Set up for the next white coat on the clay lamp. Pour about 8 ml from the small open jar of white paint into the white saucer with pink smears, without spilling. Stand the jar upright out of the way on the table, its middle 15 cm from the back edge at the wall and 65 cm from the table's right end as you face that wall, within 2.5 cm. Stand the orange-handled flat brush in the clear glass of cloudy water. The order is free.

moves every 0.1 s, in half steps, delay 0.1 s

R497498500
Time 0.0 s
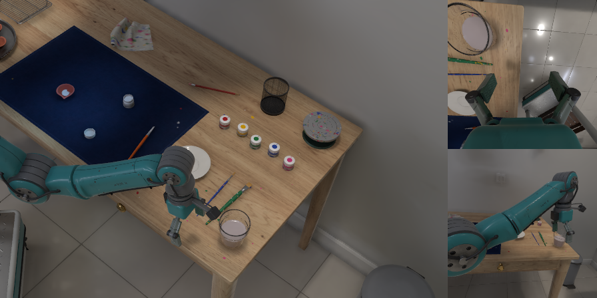C552 R501839446515598489447498415096

R495498504500502500500
R492500512503506500493
R486502523506512498500
R478504535507520496487
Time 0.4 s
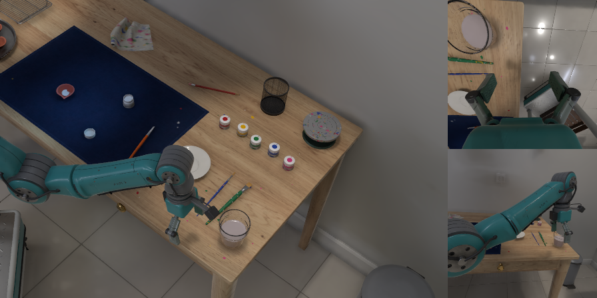C552 R499840449515598490443501418096

R471506546510526494500
R466508553512528490491
R468508554514528485500
R468510554514528483493
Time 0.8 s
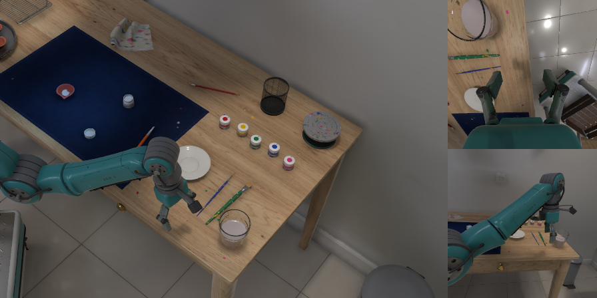C552 R493842460522597495427513432077

R468510554517528483500
R468508554519528486493
R465508557522528492500
R463510558523528499494
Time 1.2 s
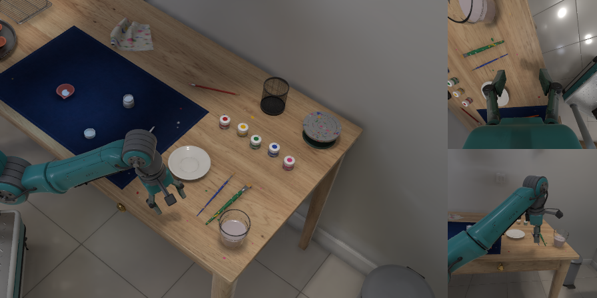C552 R485844473532595502417529453064

R464510560524528503500
R466510558524526503494
R463510558525526505500
R463510558524528506495
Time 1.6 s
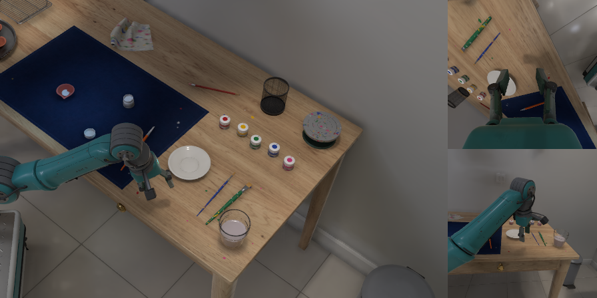C552 R477847486531594513408533478052

R463510558522528507500
R463510558523526509495
R465508557522526513500
R466510556519526516496
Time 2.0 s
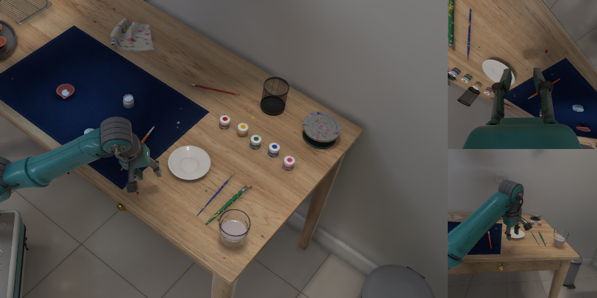C552 R469850499528593522404528504042

R466510556517526520500
R464508553515526521495
R463508555514526519500
R463510558513528518500
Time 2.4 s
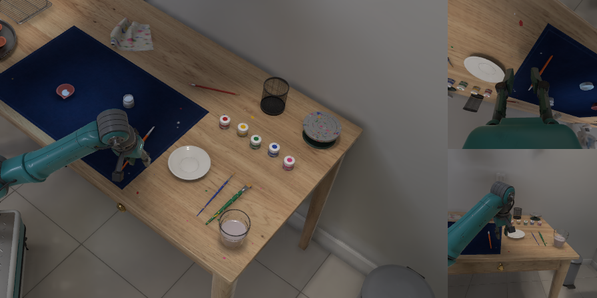C552 R462852511519594528404512526033

R465508557512528514500
R466508553511526509497
R473508539509520508500
R483502526505512503500
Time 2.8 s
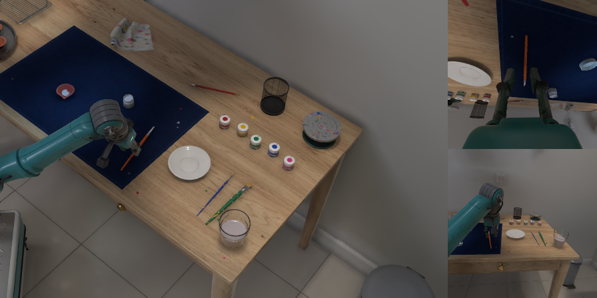C552 R455855523517593532411501545030

R490500513503506500500
R495500504503502500500
hold
hold
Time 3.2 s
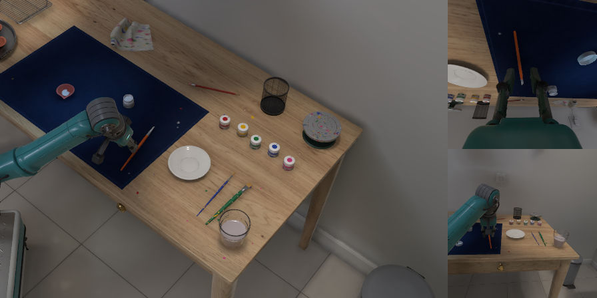C552 R454855525518593533412500547030

hold
hold
R499496498
R497494500
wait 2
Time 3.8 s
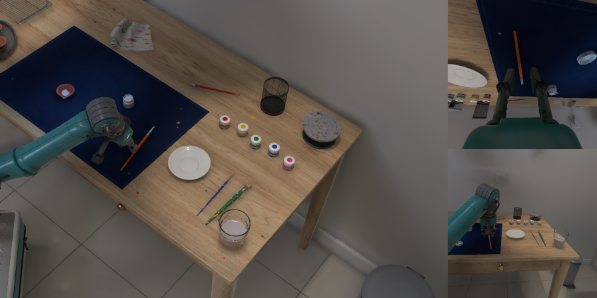C552 R454855525518593533412500547030

R499498498
R503504497
R506510495500498500492
R509522498500496500500
R510534502500496500489
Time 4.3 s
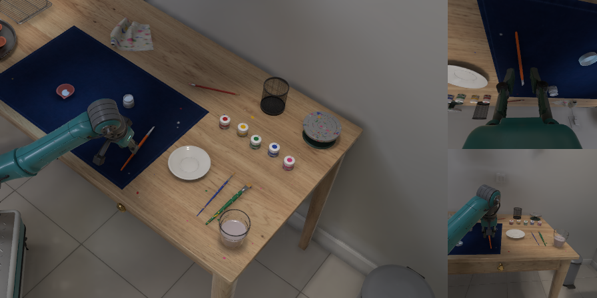C552 R455857524517593533411500546030

R505534503
R501526504
R500518503
R500510500
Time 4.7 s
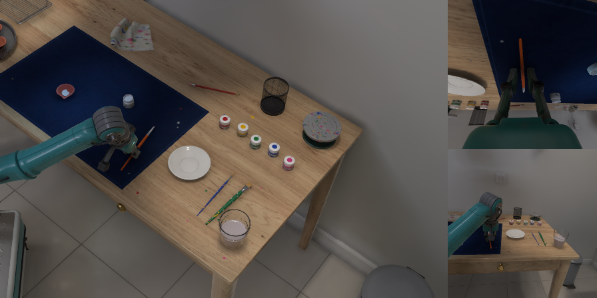C552 R456864525516593533411500545019

R500504500
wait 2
R499498498499500498480
R499496498
R498496501
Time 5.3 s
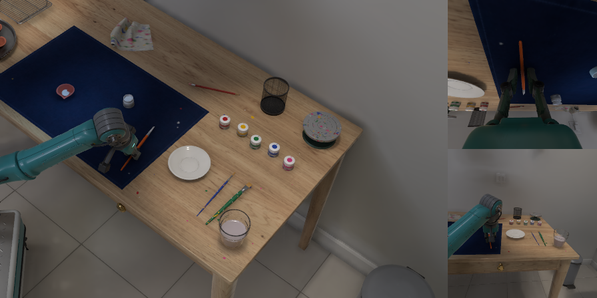C552 R456865525517593533411500545019

hold
hold
hold
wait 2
R503490495499500498500
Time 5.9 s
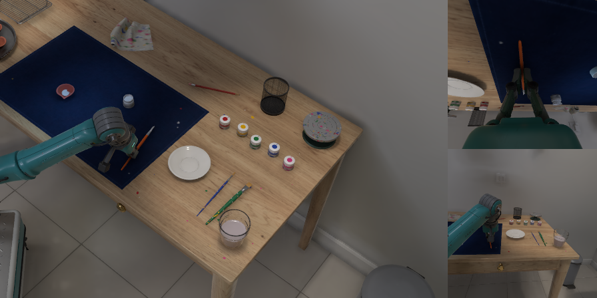C552 R456865525517593533411500545004

R508478488496498498500
R517462474490494498500
R527448464483490496500
R536440453479488491500
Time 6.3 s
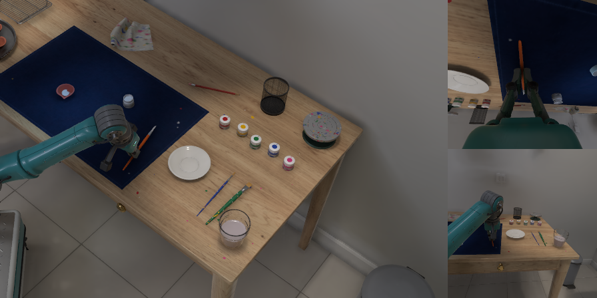C552 R460859521518594528409504542004

R543436442475486487500
R549438434474486483500
R552444429474488483500
R552450426474488485500
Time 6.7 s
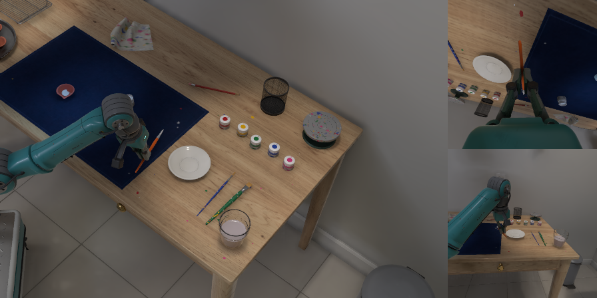C552 R470845508526596514407521530004

R554456425471488488500
R555456426469488492500
R556454428470490496500
R559452428472490498500
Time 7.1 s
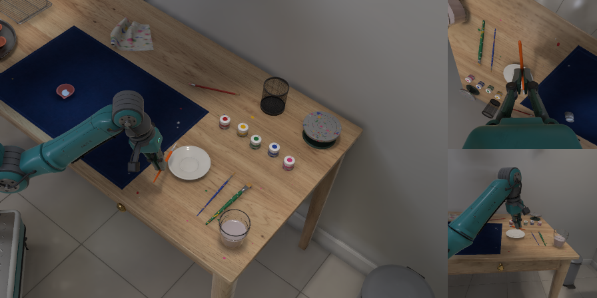C552 R483836491532595496407532516004

R561452429473488499500
R561454429472488501500
R560454432472488501500
R562456431472486501500
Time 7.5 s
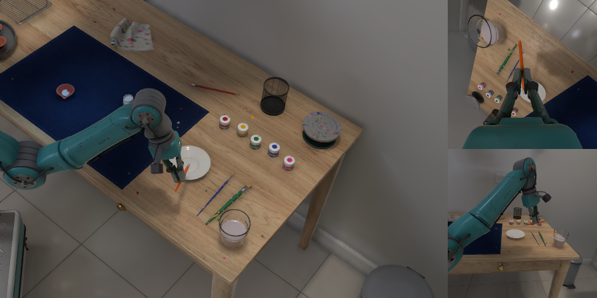C552 R496826476532592480406533500004

R562456431472486501500
R565458431473486499500
R565462431472484498500
R563470430470482496500
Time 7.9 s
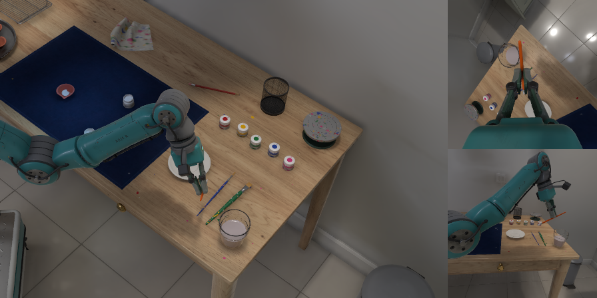C552 R511817460534587465406530483004

R563476432469482495500
R554486440472484495500
R543494452476488494500
R529498470485490495500
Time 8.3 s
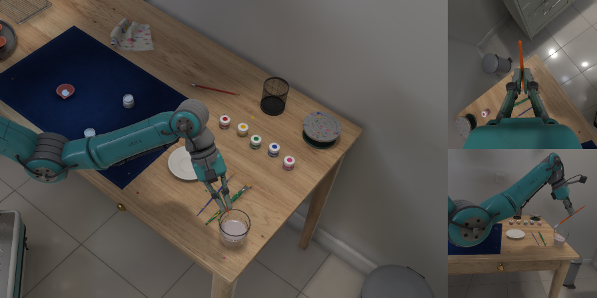C552 R524813446541577452410527466004

R517498483490494495500
R506498492
hold
hold
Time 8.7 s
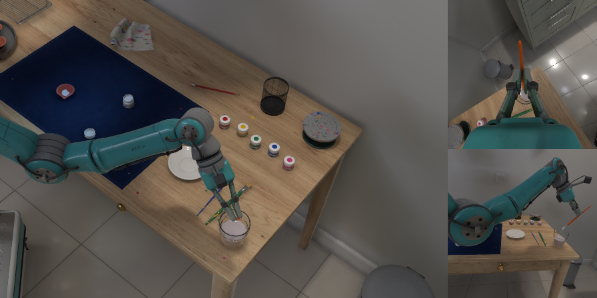C552 R528813442545573449412527461004

hold
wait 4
R498508504
R497522505
R498540507
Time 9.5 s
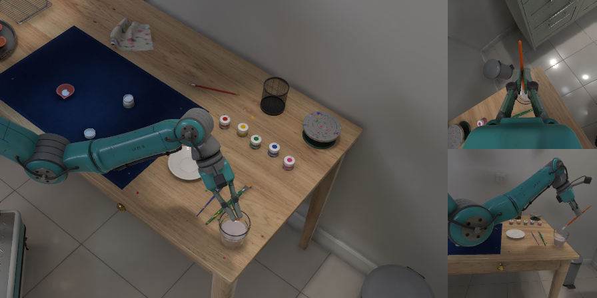C552 R528815443545573449412527461004

R498558510
R498566513
R499562514
R499554511
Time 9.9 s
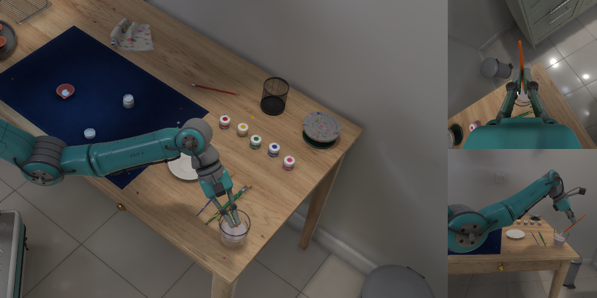C552 R528828445545573449412527461004

R499540511
R498528510
R498518507
hold
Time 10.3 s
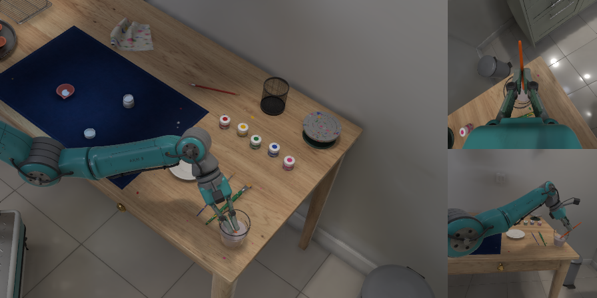C552 R528837447545573449412527461004

R497500500
hold
hold
R498496501500500500528
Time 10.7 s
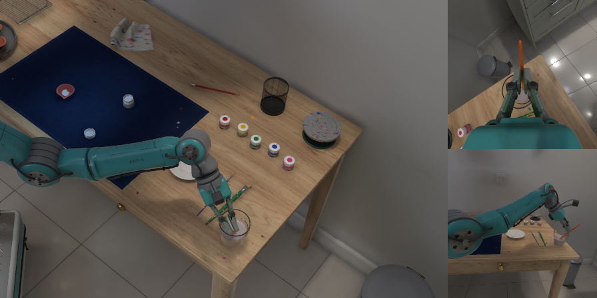C552 R528837448545573449412527461004

hold
hold
hold
hold
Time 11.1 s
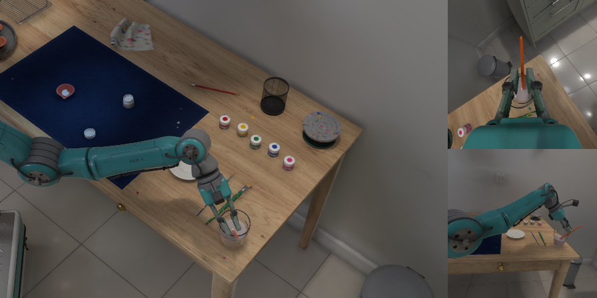C552 R528837448545573449412527461032

hold
hold
hold
R494490502498496501500
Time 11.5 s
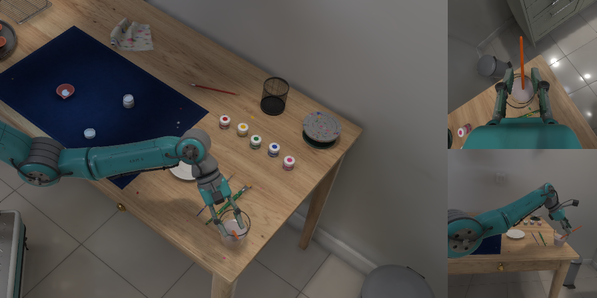C552 R528837448545573449412527461034

R488478510498494501500
R480464525498488501500
R470456539497482503504
R457468558497476503500
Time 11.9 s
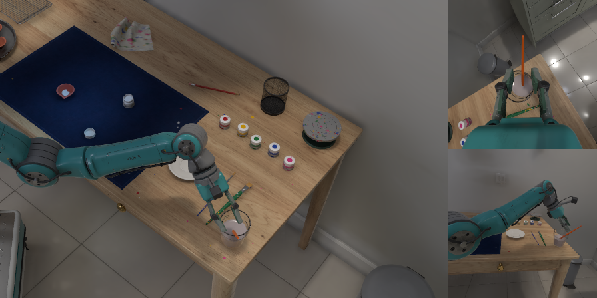C552 R525832452548573451415525455034

R448484574495472504508
R443500581495470504500
R444510585495470504504
R444514585495472504500
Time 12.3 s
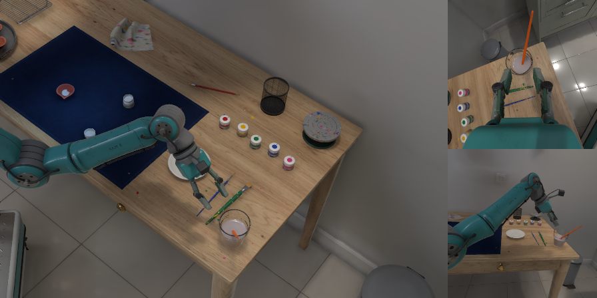C552 R513829468556573460426522436044

R444516585495472504503
R444516585495470504500
R444514585495470504504
R444514585495470504500
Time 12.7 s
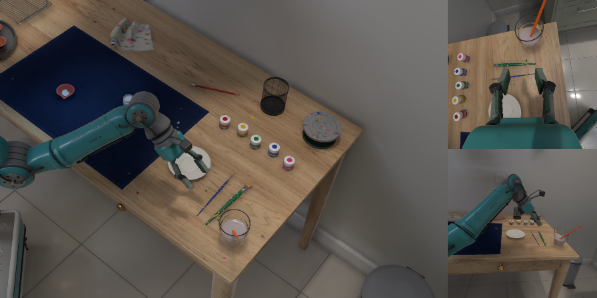C552 R501833487561573470441517421051

R443516584495470504504
R443516584495470504500
R444514585495470504504
R443514587497470505500
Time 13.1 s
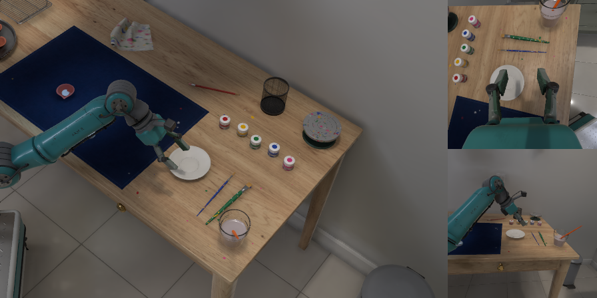C552 R488837506565574482461512409059

R443516587497470505503
R444514585495470504500
R443514584497470503503
R443516584498472504500
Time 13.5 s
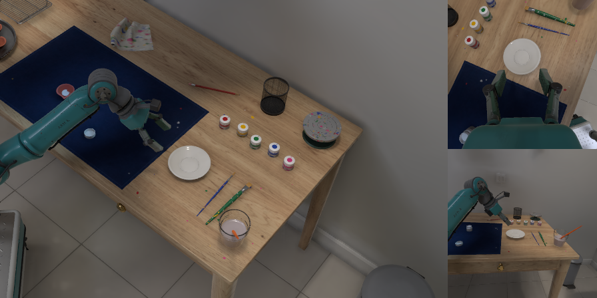C552 R476840525566575494482508402066

R444516585497472505503
R443514587495470504500
R441514585495470504500
R443514584495470504500
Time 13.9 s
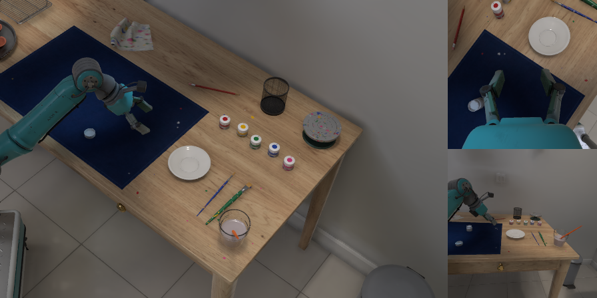C552 R463844544563577506504504400070

R444514582497470505500
R443514584498470504500
R444514582497472503500
R451514572497476503500
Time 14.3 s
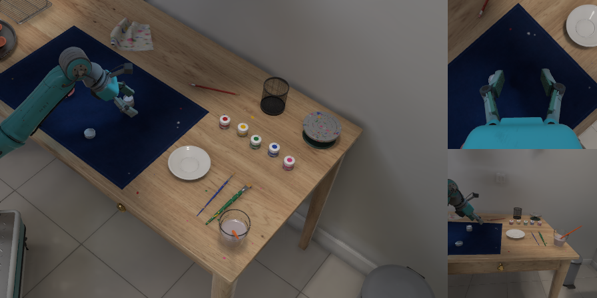C552 R451847563559579517526501403070

R459510559498478504500
R470506542500484503500
R481502524498492501500
R491500511500496500500
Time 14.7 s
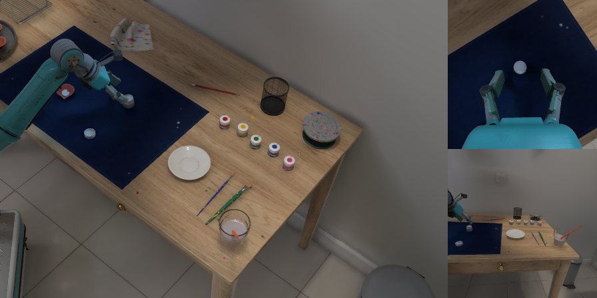C552 R443850574555581523539500408070

hold
R499498498501500502500
hold
R500498500500500500497
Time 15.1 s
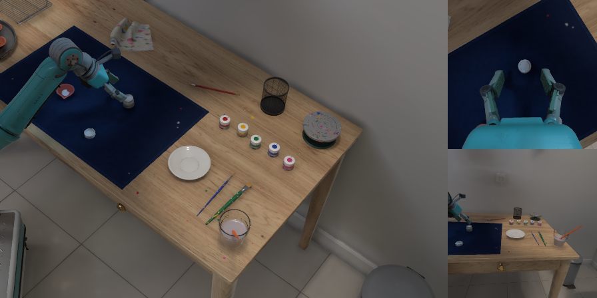C552 R442850575554581524540500408070

R503504500
R507514499500500500493
R514528501
R520538504500500500487
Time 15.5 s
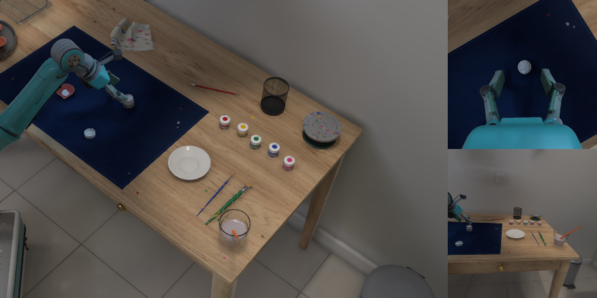C552 R444853576554581523540500408067

R521540506
R518538503
R511528501
R506516500
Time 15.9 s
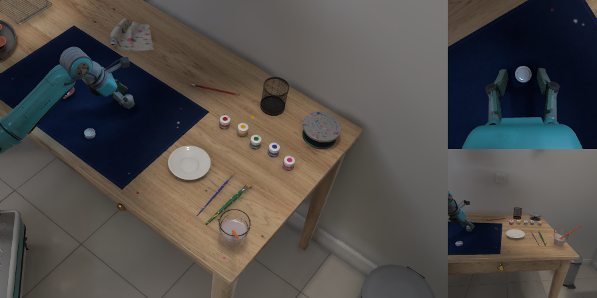C552 R448862577553581523540500408057

R501506502
R500500500502500499497
R499498498
R499498498500500500469
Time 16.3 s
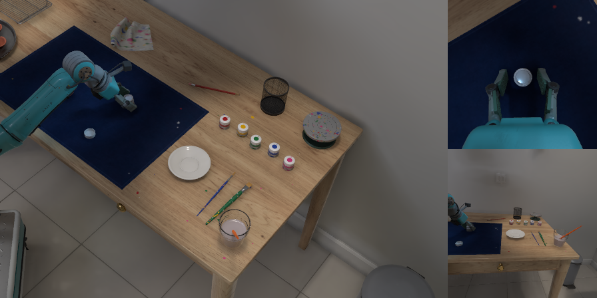C552 R449864577554581524540500408057

hold
hold
hold
hold
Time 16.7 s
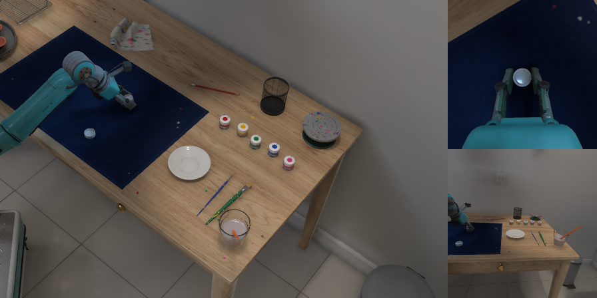C552 R449864577554581523540500408034

R497496500500500500492
hold
hold
hold
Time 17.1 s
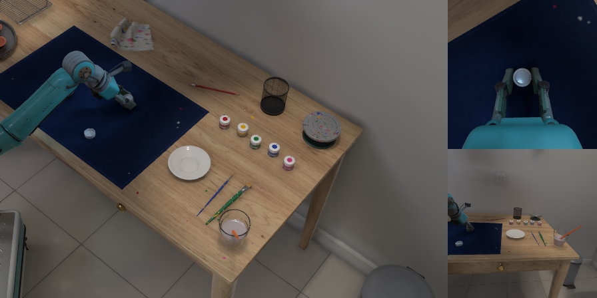C552 R449864577554581523540500408034

hold
hold
R500498497
hold
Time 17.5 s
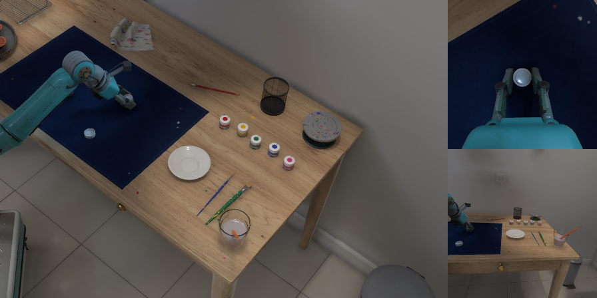C552 R449864577554581523540500408034

hold
hold
R500488497
R500476494
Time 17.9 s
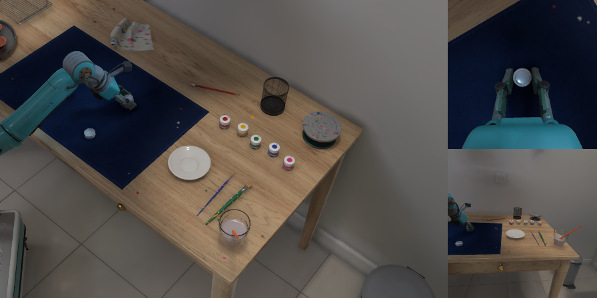C552 R449864577554581523540500408034

R507462486500504500500
R517450477500508500500
R531448460500510500500
R545454442500514500500
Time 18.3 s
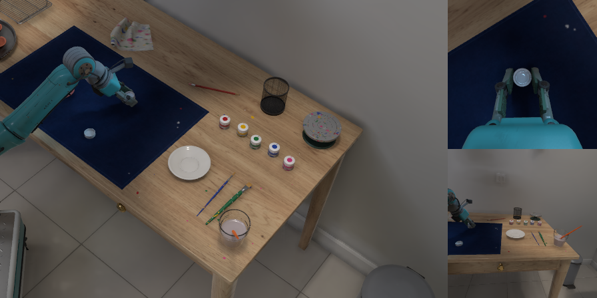C552 R452855573555581522537500407034

R558472429500518500500
R564488421499520498500
R565494420499520498500
R565496420499520498500
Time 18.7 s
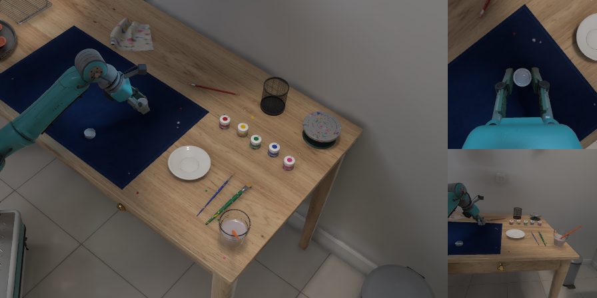C552 R466850557557581514524500403034

R564496418499520498500
R564496418500518500500
R564498418500518500500
R564500421499520498500
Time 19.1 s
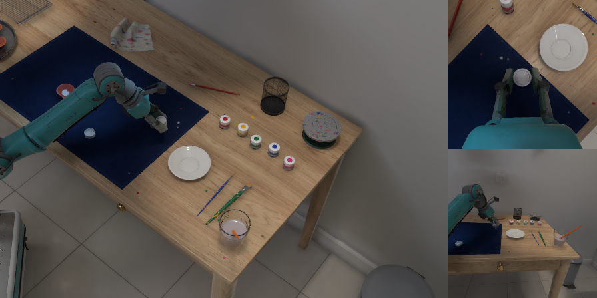C552 R481850539558581506510500400034

R559506428499518498500
R552512434499514498500
R542522445499512498500
R533526458500508497500
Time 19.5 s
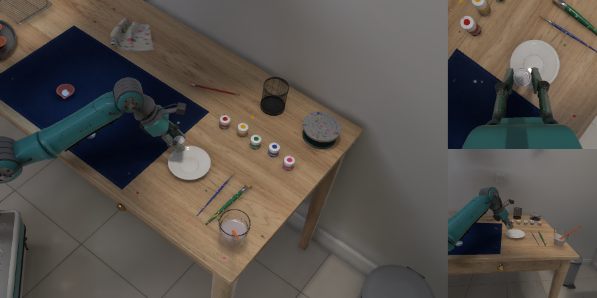C552 R494853523558581498497500400034

R520522475502504499500
R508516485500502500500
hold
hold
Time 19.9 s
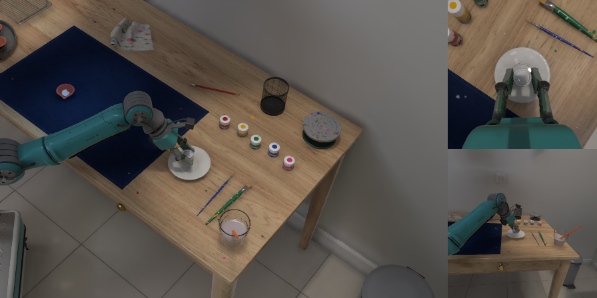C552 R498858518559581496494500400034

R498498501
hold
hold
hold
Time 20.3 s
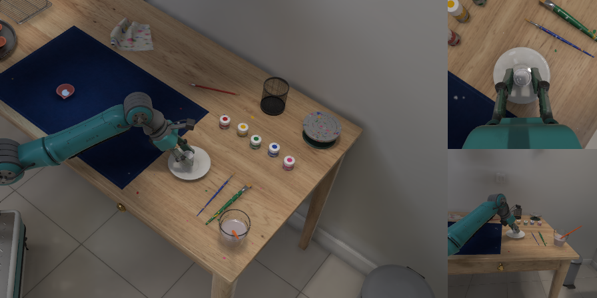C552 R498858518559581496494500400034

R499496498
hold
hold
R497498500500500503500
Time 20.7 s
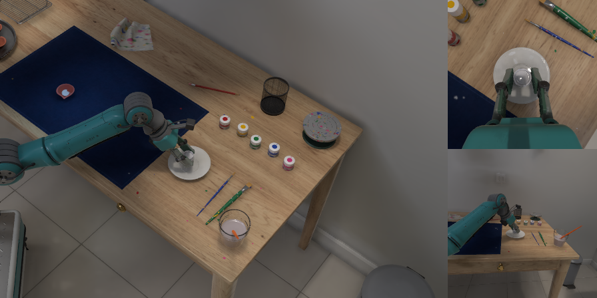C552 R498858518559581496494500400034

R496498501501500507500
R496496501502500517500
R496496501502500524500
R496496501501500528500
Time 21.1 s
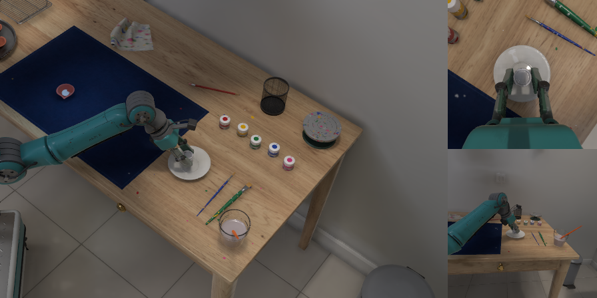C552 R498858518551586497494500400034

R493498501502500533500
R494496500503500534500
R496494501503500531500
R496494501502500530500
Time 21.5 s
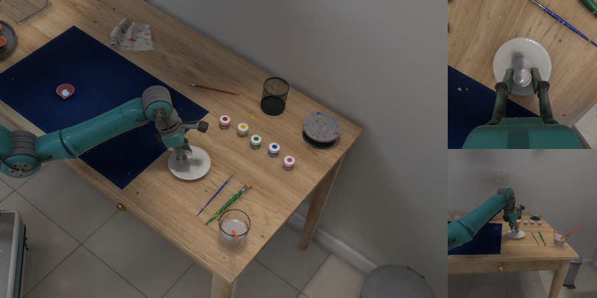C552 R497858519529596498494500400034

R497496500502500530500
R499496498502500527500
R499496498502500527500
R499496498502500527500
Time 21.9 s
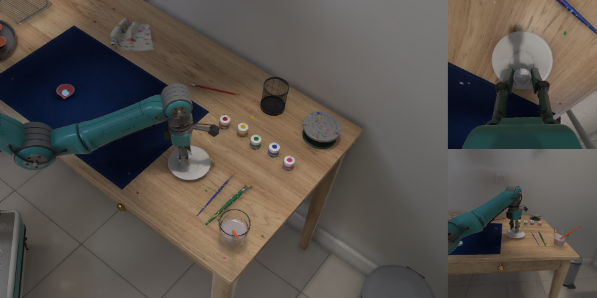C552 R497858519507600500494500400034

R499496498501500526500
R498496501501500526500
R500494500502500527500
R500494500502500527500
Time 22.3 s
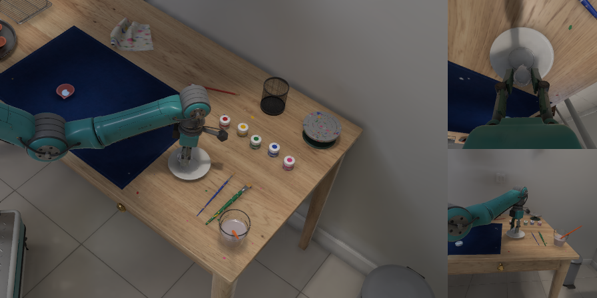C552 R497858519486599500494500400034

R499496498501500526500
R500496497501500523500
R502494499503500521500
R500494500502500514500
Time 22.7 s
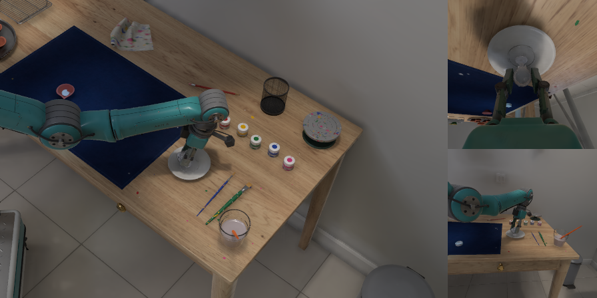C552 R497858519467594502494500400034

R497496500501500507500
hold
hold
R497496500500500500500
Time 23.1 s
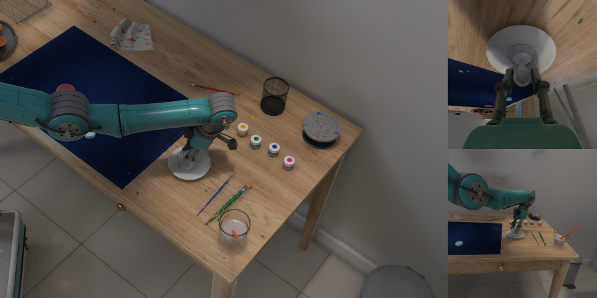C552 R497857519461592502494500400034

hold
hold
hold
hold
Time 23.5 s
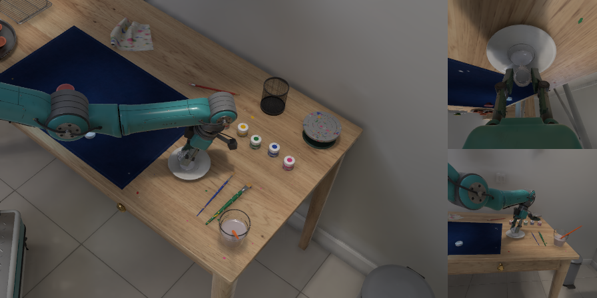C552 R497857519461592502494500400034

hold
hold
hold
hold
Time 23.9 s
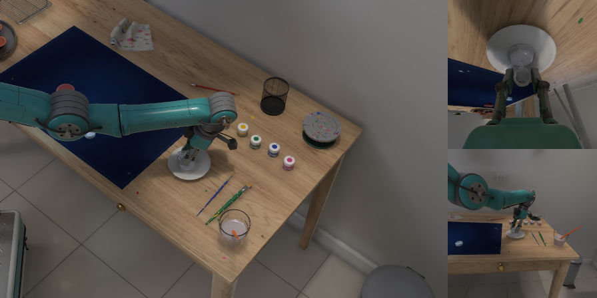C552 R497857519461592502494500400034

R500498500
R500498500500500494500
R497498500500500487500
R494500500497500479500
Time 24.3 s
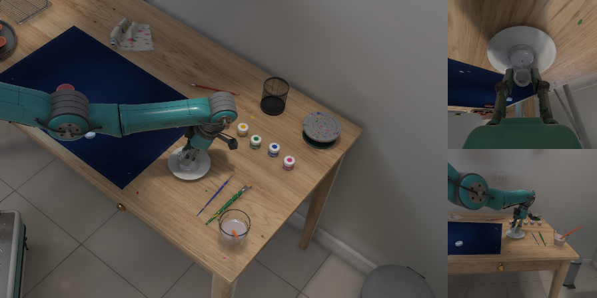C552 R497857519464593502494500400034

R496498498498500473500
R496498498498500467500
R497498500498500464500
R497500500497500466500
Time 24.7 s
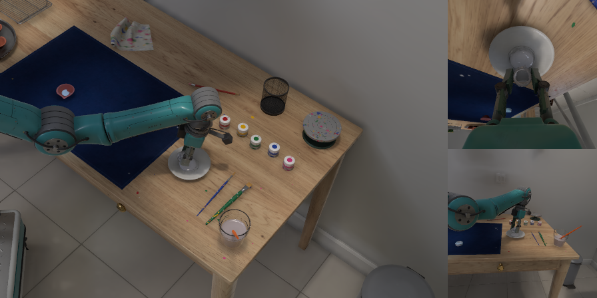C552 R497857519486599501494500400034

R497500500497500466500
R499498498498500464500
R499498498498500464500
R500500500497500463500
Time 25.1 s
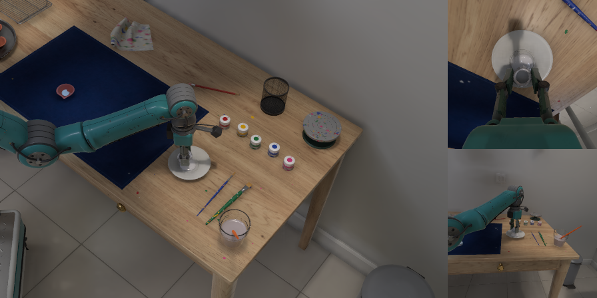C552 R497857519513599499494500400034

R500500500497500463500
R499498498498500464500
R499498498498500464500
R500500500497500466500
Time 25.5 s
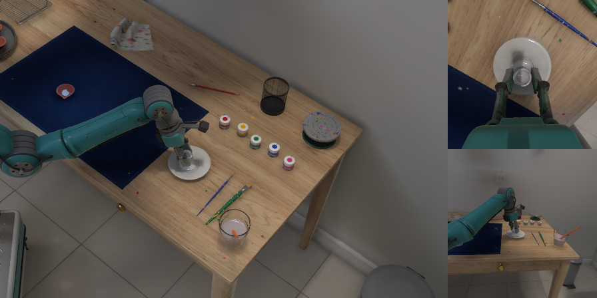C552 R497858518540592498494500400034

R500498500498500470500
R500498500499500477500
R499498498500500484500
hold
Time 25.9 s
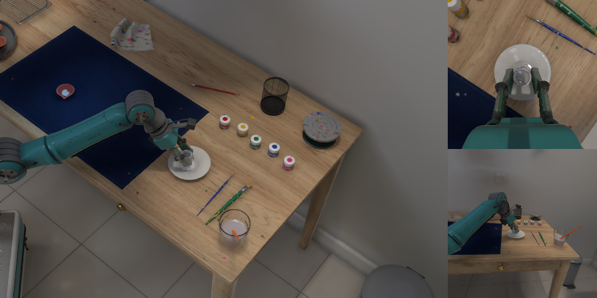C552 R497858519557582497494500400034

hold
hold
R499494508
R497488518
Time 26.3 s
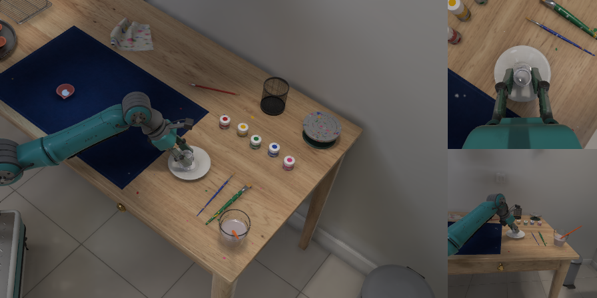C552 R497858519559581497494500400034

R496482532500498500500
R495476546500496500500
R492472565500494500500
R491474579500492500500
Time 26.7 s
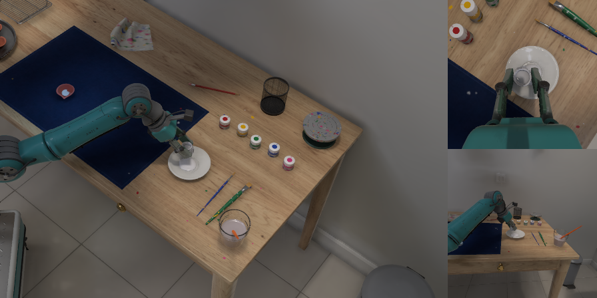C552 R496854528559581498496500400034

R492478589500488500500
R492484594500486500500
R490490599500486500500
R490494599502484499500
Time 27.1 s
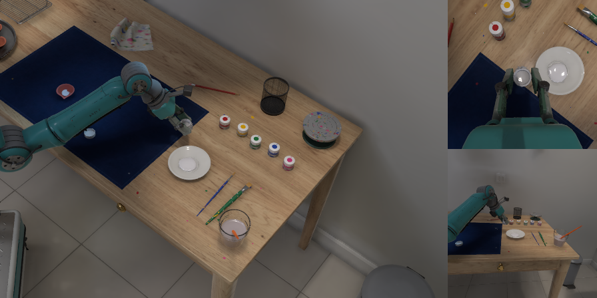C552 R495850548559581502505499400034

R491496600502484499500
R491496600500484500500
R488498600500484500500
R490496599503484500500
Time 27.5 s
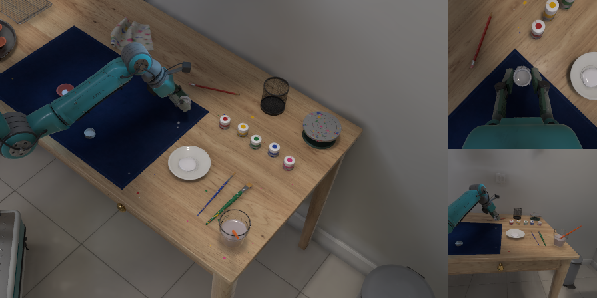C552 R493850571558581509517499401034

R491496600503482500500
R490496601500482500500
R488496600500484500500
R490496599503484500500
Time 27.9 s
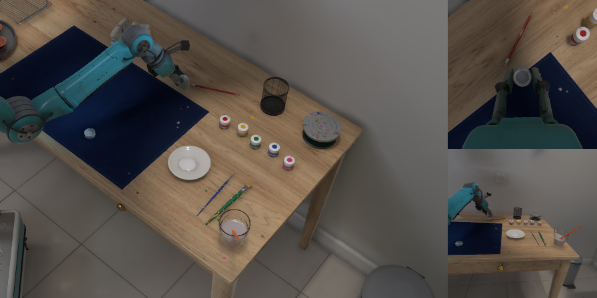C552 R491850594556581516529499404034

R490498599503484500500
R490498596502484499500
R491506590502484499500
R491516582502486499500
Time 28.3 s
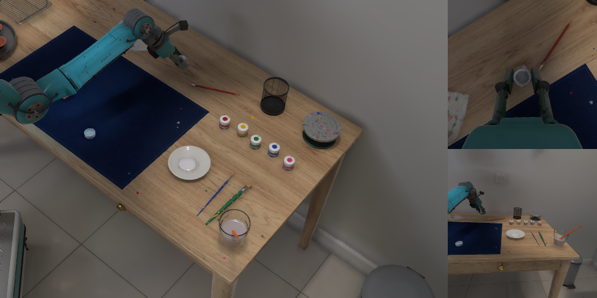C552 R489851616554581523541499409034

R494528569500490500500
R496536554501492502500
R494538536503494500500
R496536522
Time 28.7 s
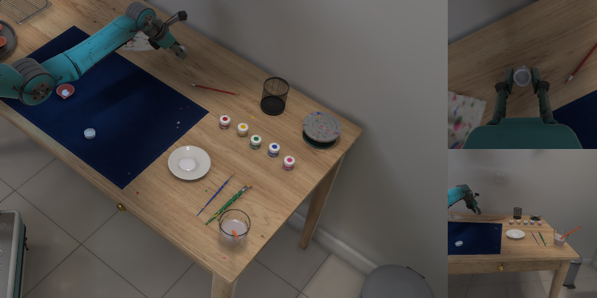C552 R488858631551581527547500412034

R499526508
R500514500
hold
hold
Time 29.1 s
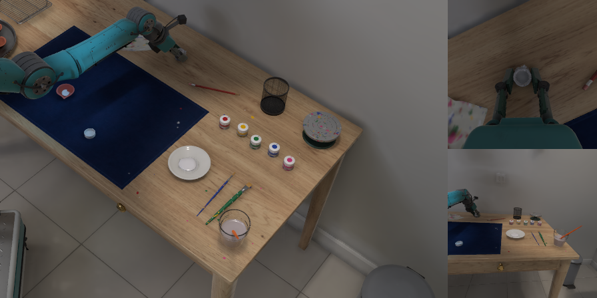C552 R487864633552581528548500412034

hold
R499498498
R499498498500500500524
hold
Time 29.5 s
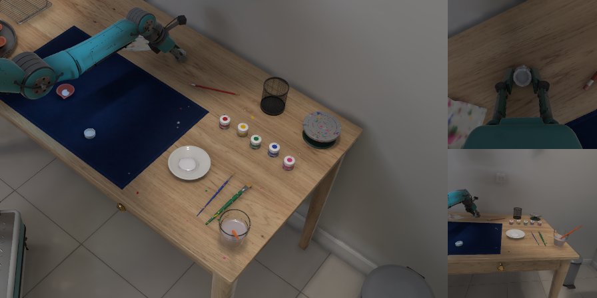C552 R487864633552581528548500412034

hold
hold
hold
hold
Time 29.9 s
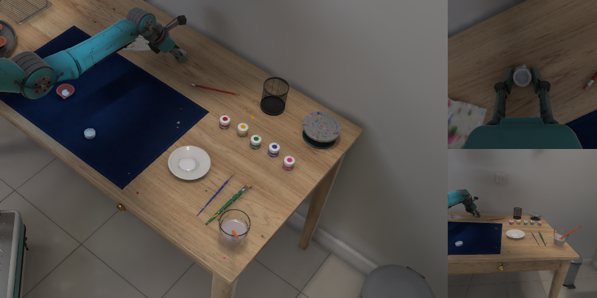C552 R487865633551581528548500412050

hold
R496490495
R492484494
R484472490
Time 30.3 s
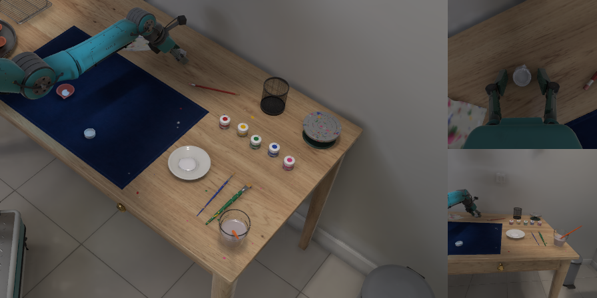C552 R487863633551581528548500412058

R475456487500500500512
R469442482
R462432480500500500527
R463432482
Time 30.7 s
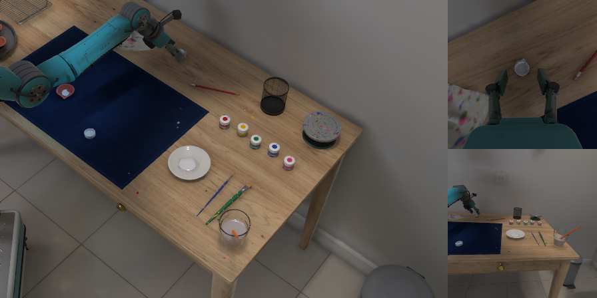C552 R482853630552581528548500412063

R470442484500500500520
R478458487
R486472493
R492484497
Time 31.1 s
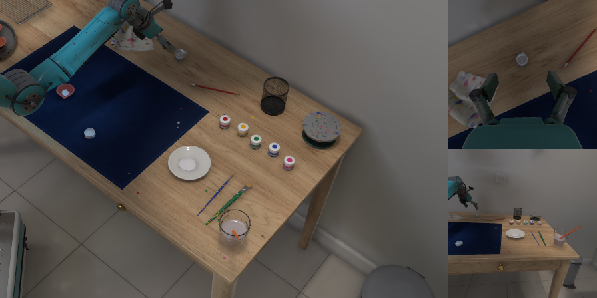C552 R476842626552581529548500412090

hold
R499496498
hold
hold
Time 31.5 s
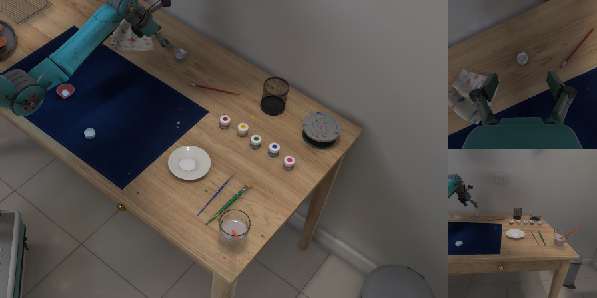C552 R475841626552581528548500412090

hold
hold
hold
hold
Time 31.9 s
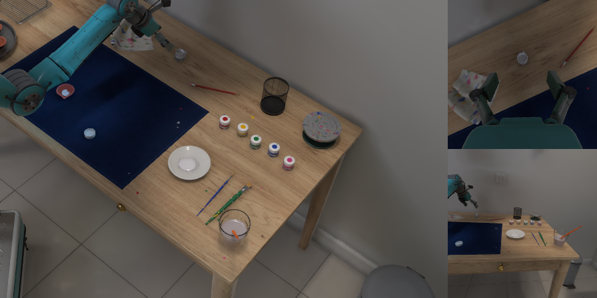C552 R475841626552581528548500412090

hold
hold
hold
hold
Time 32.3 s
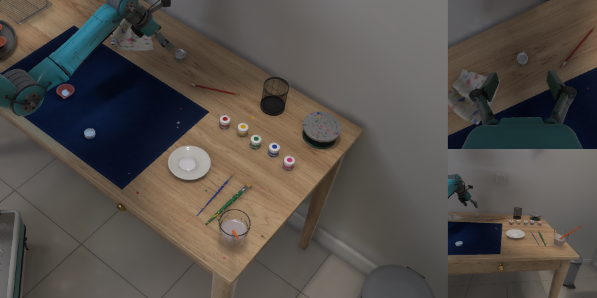C552 R475841626552581528548500412090

hold
hold
hold
hold
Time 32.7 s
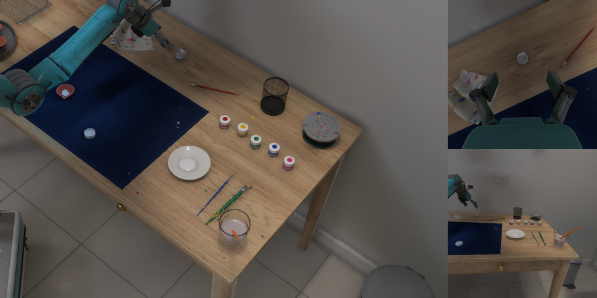C552 R475841626552581528548500412090

done
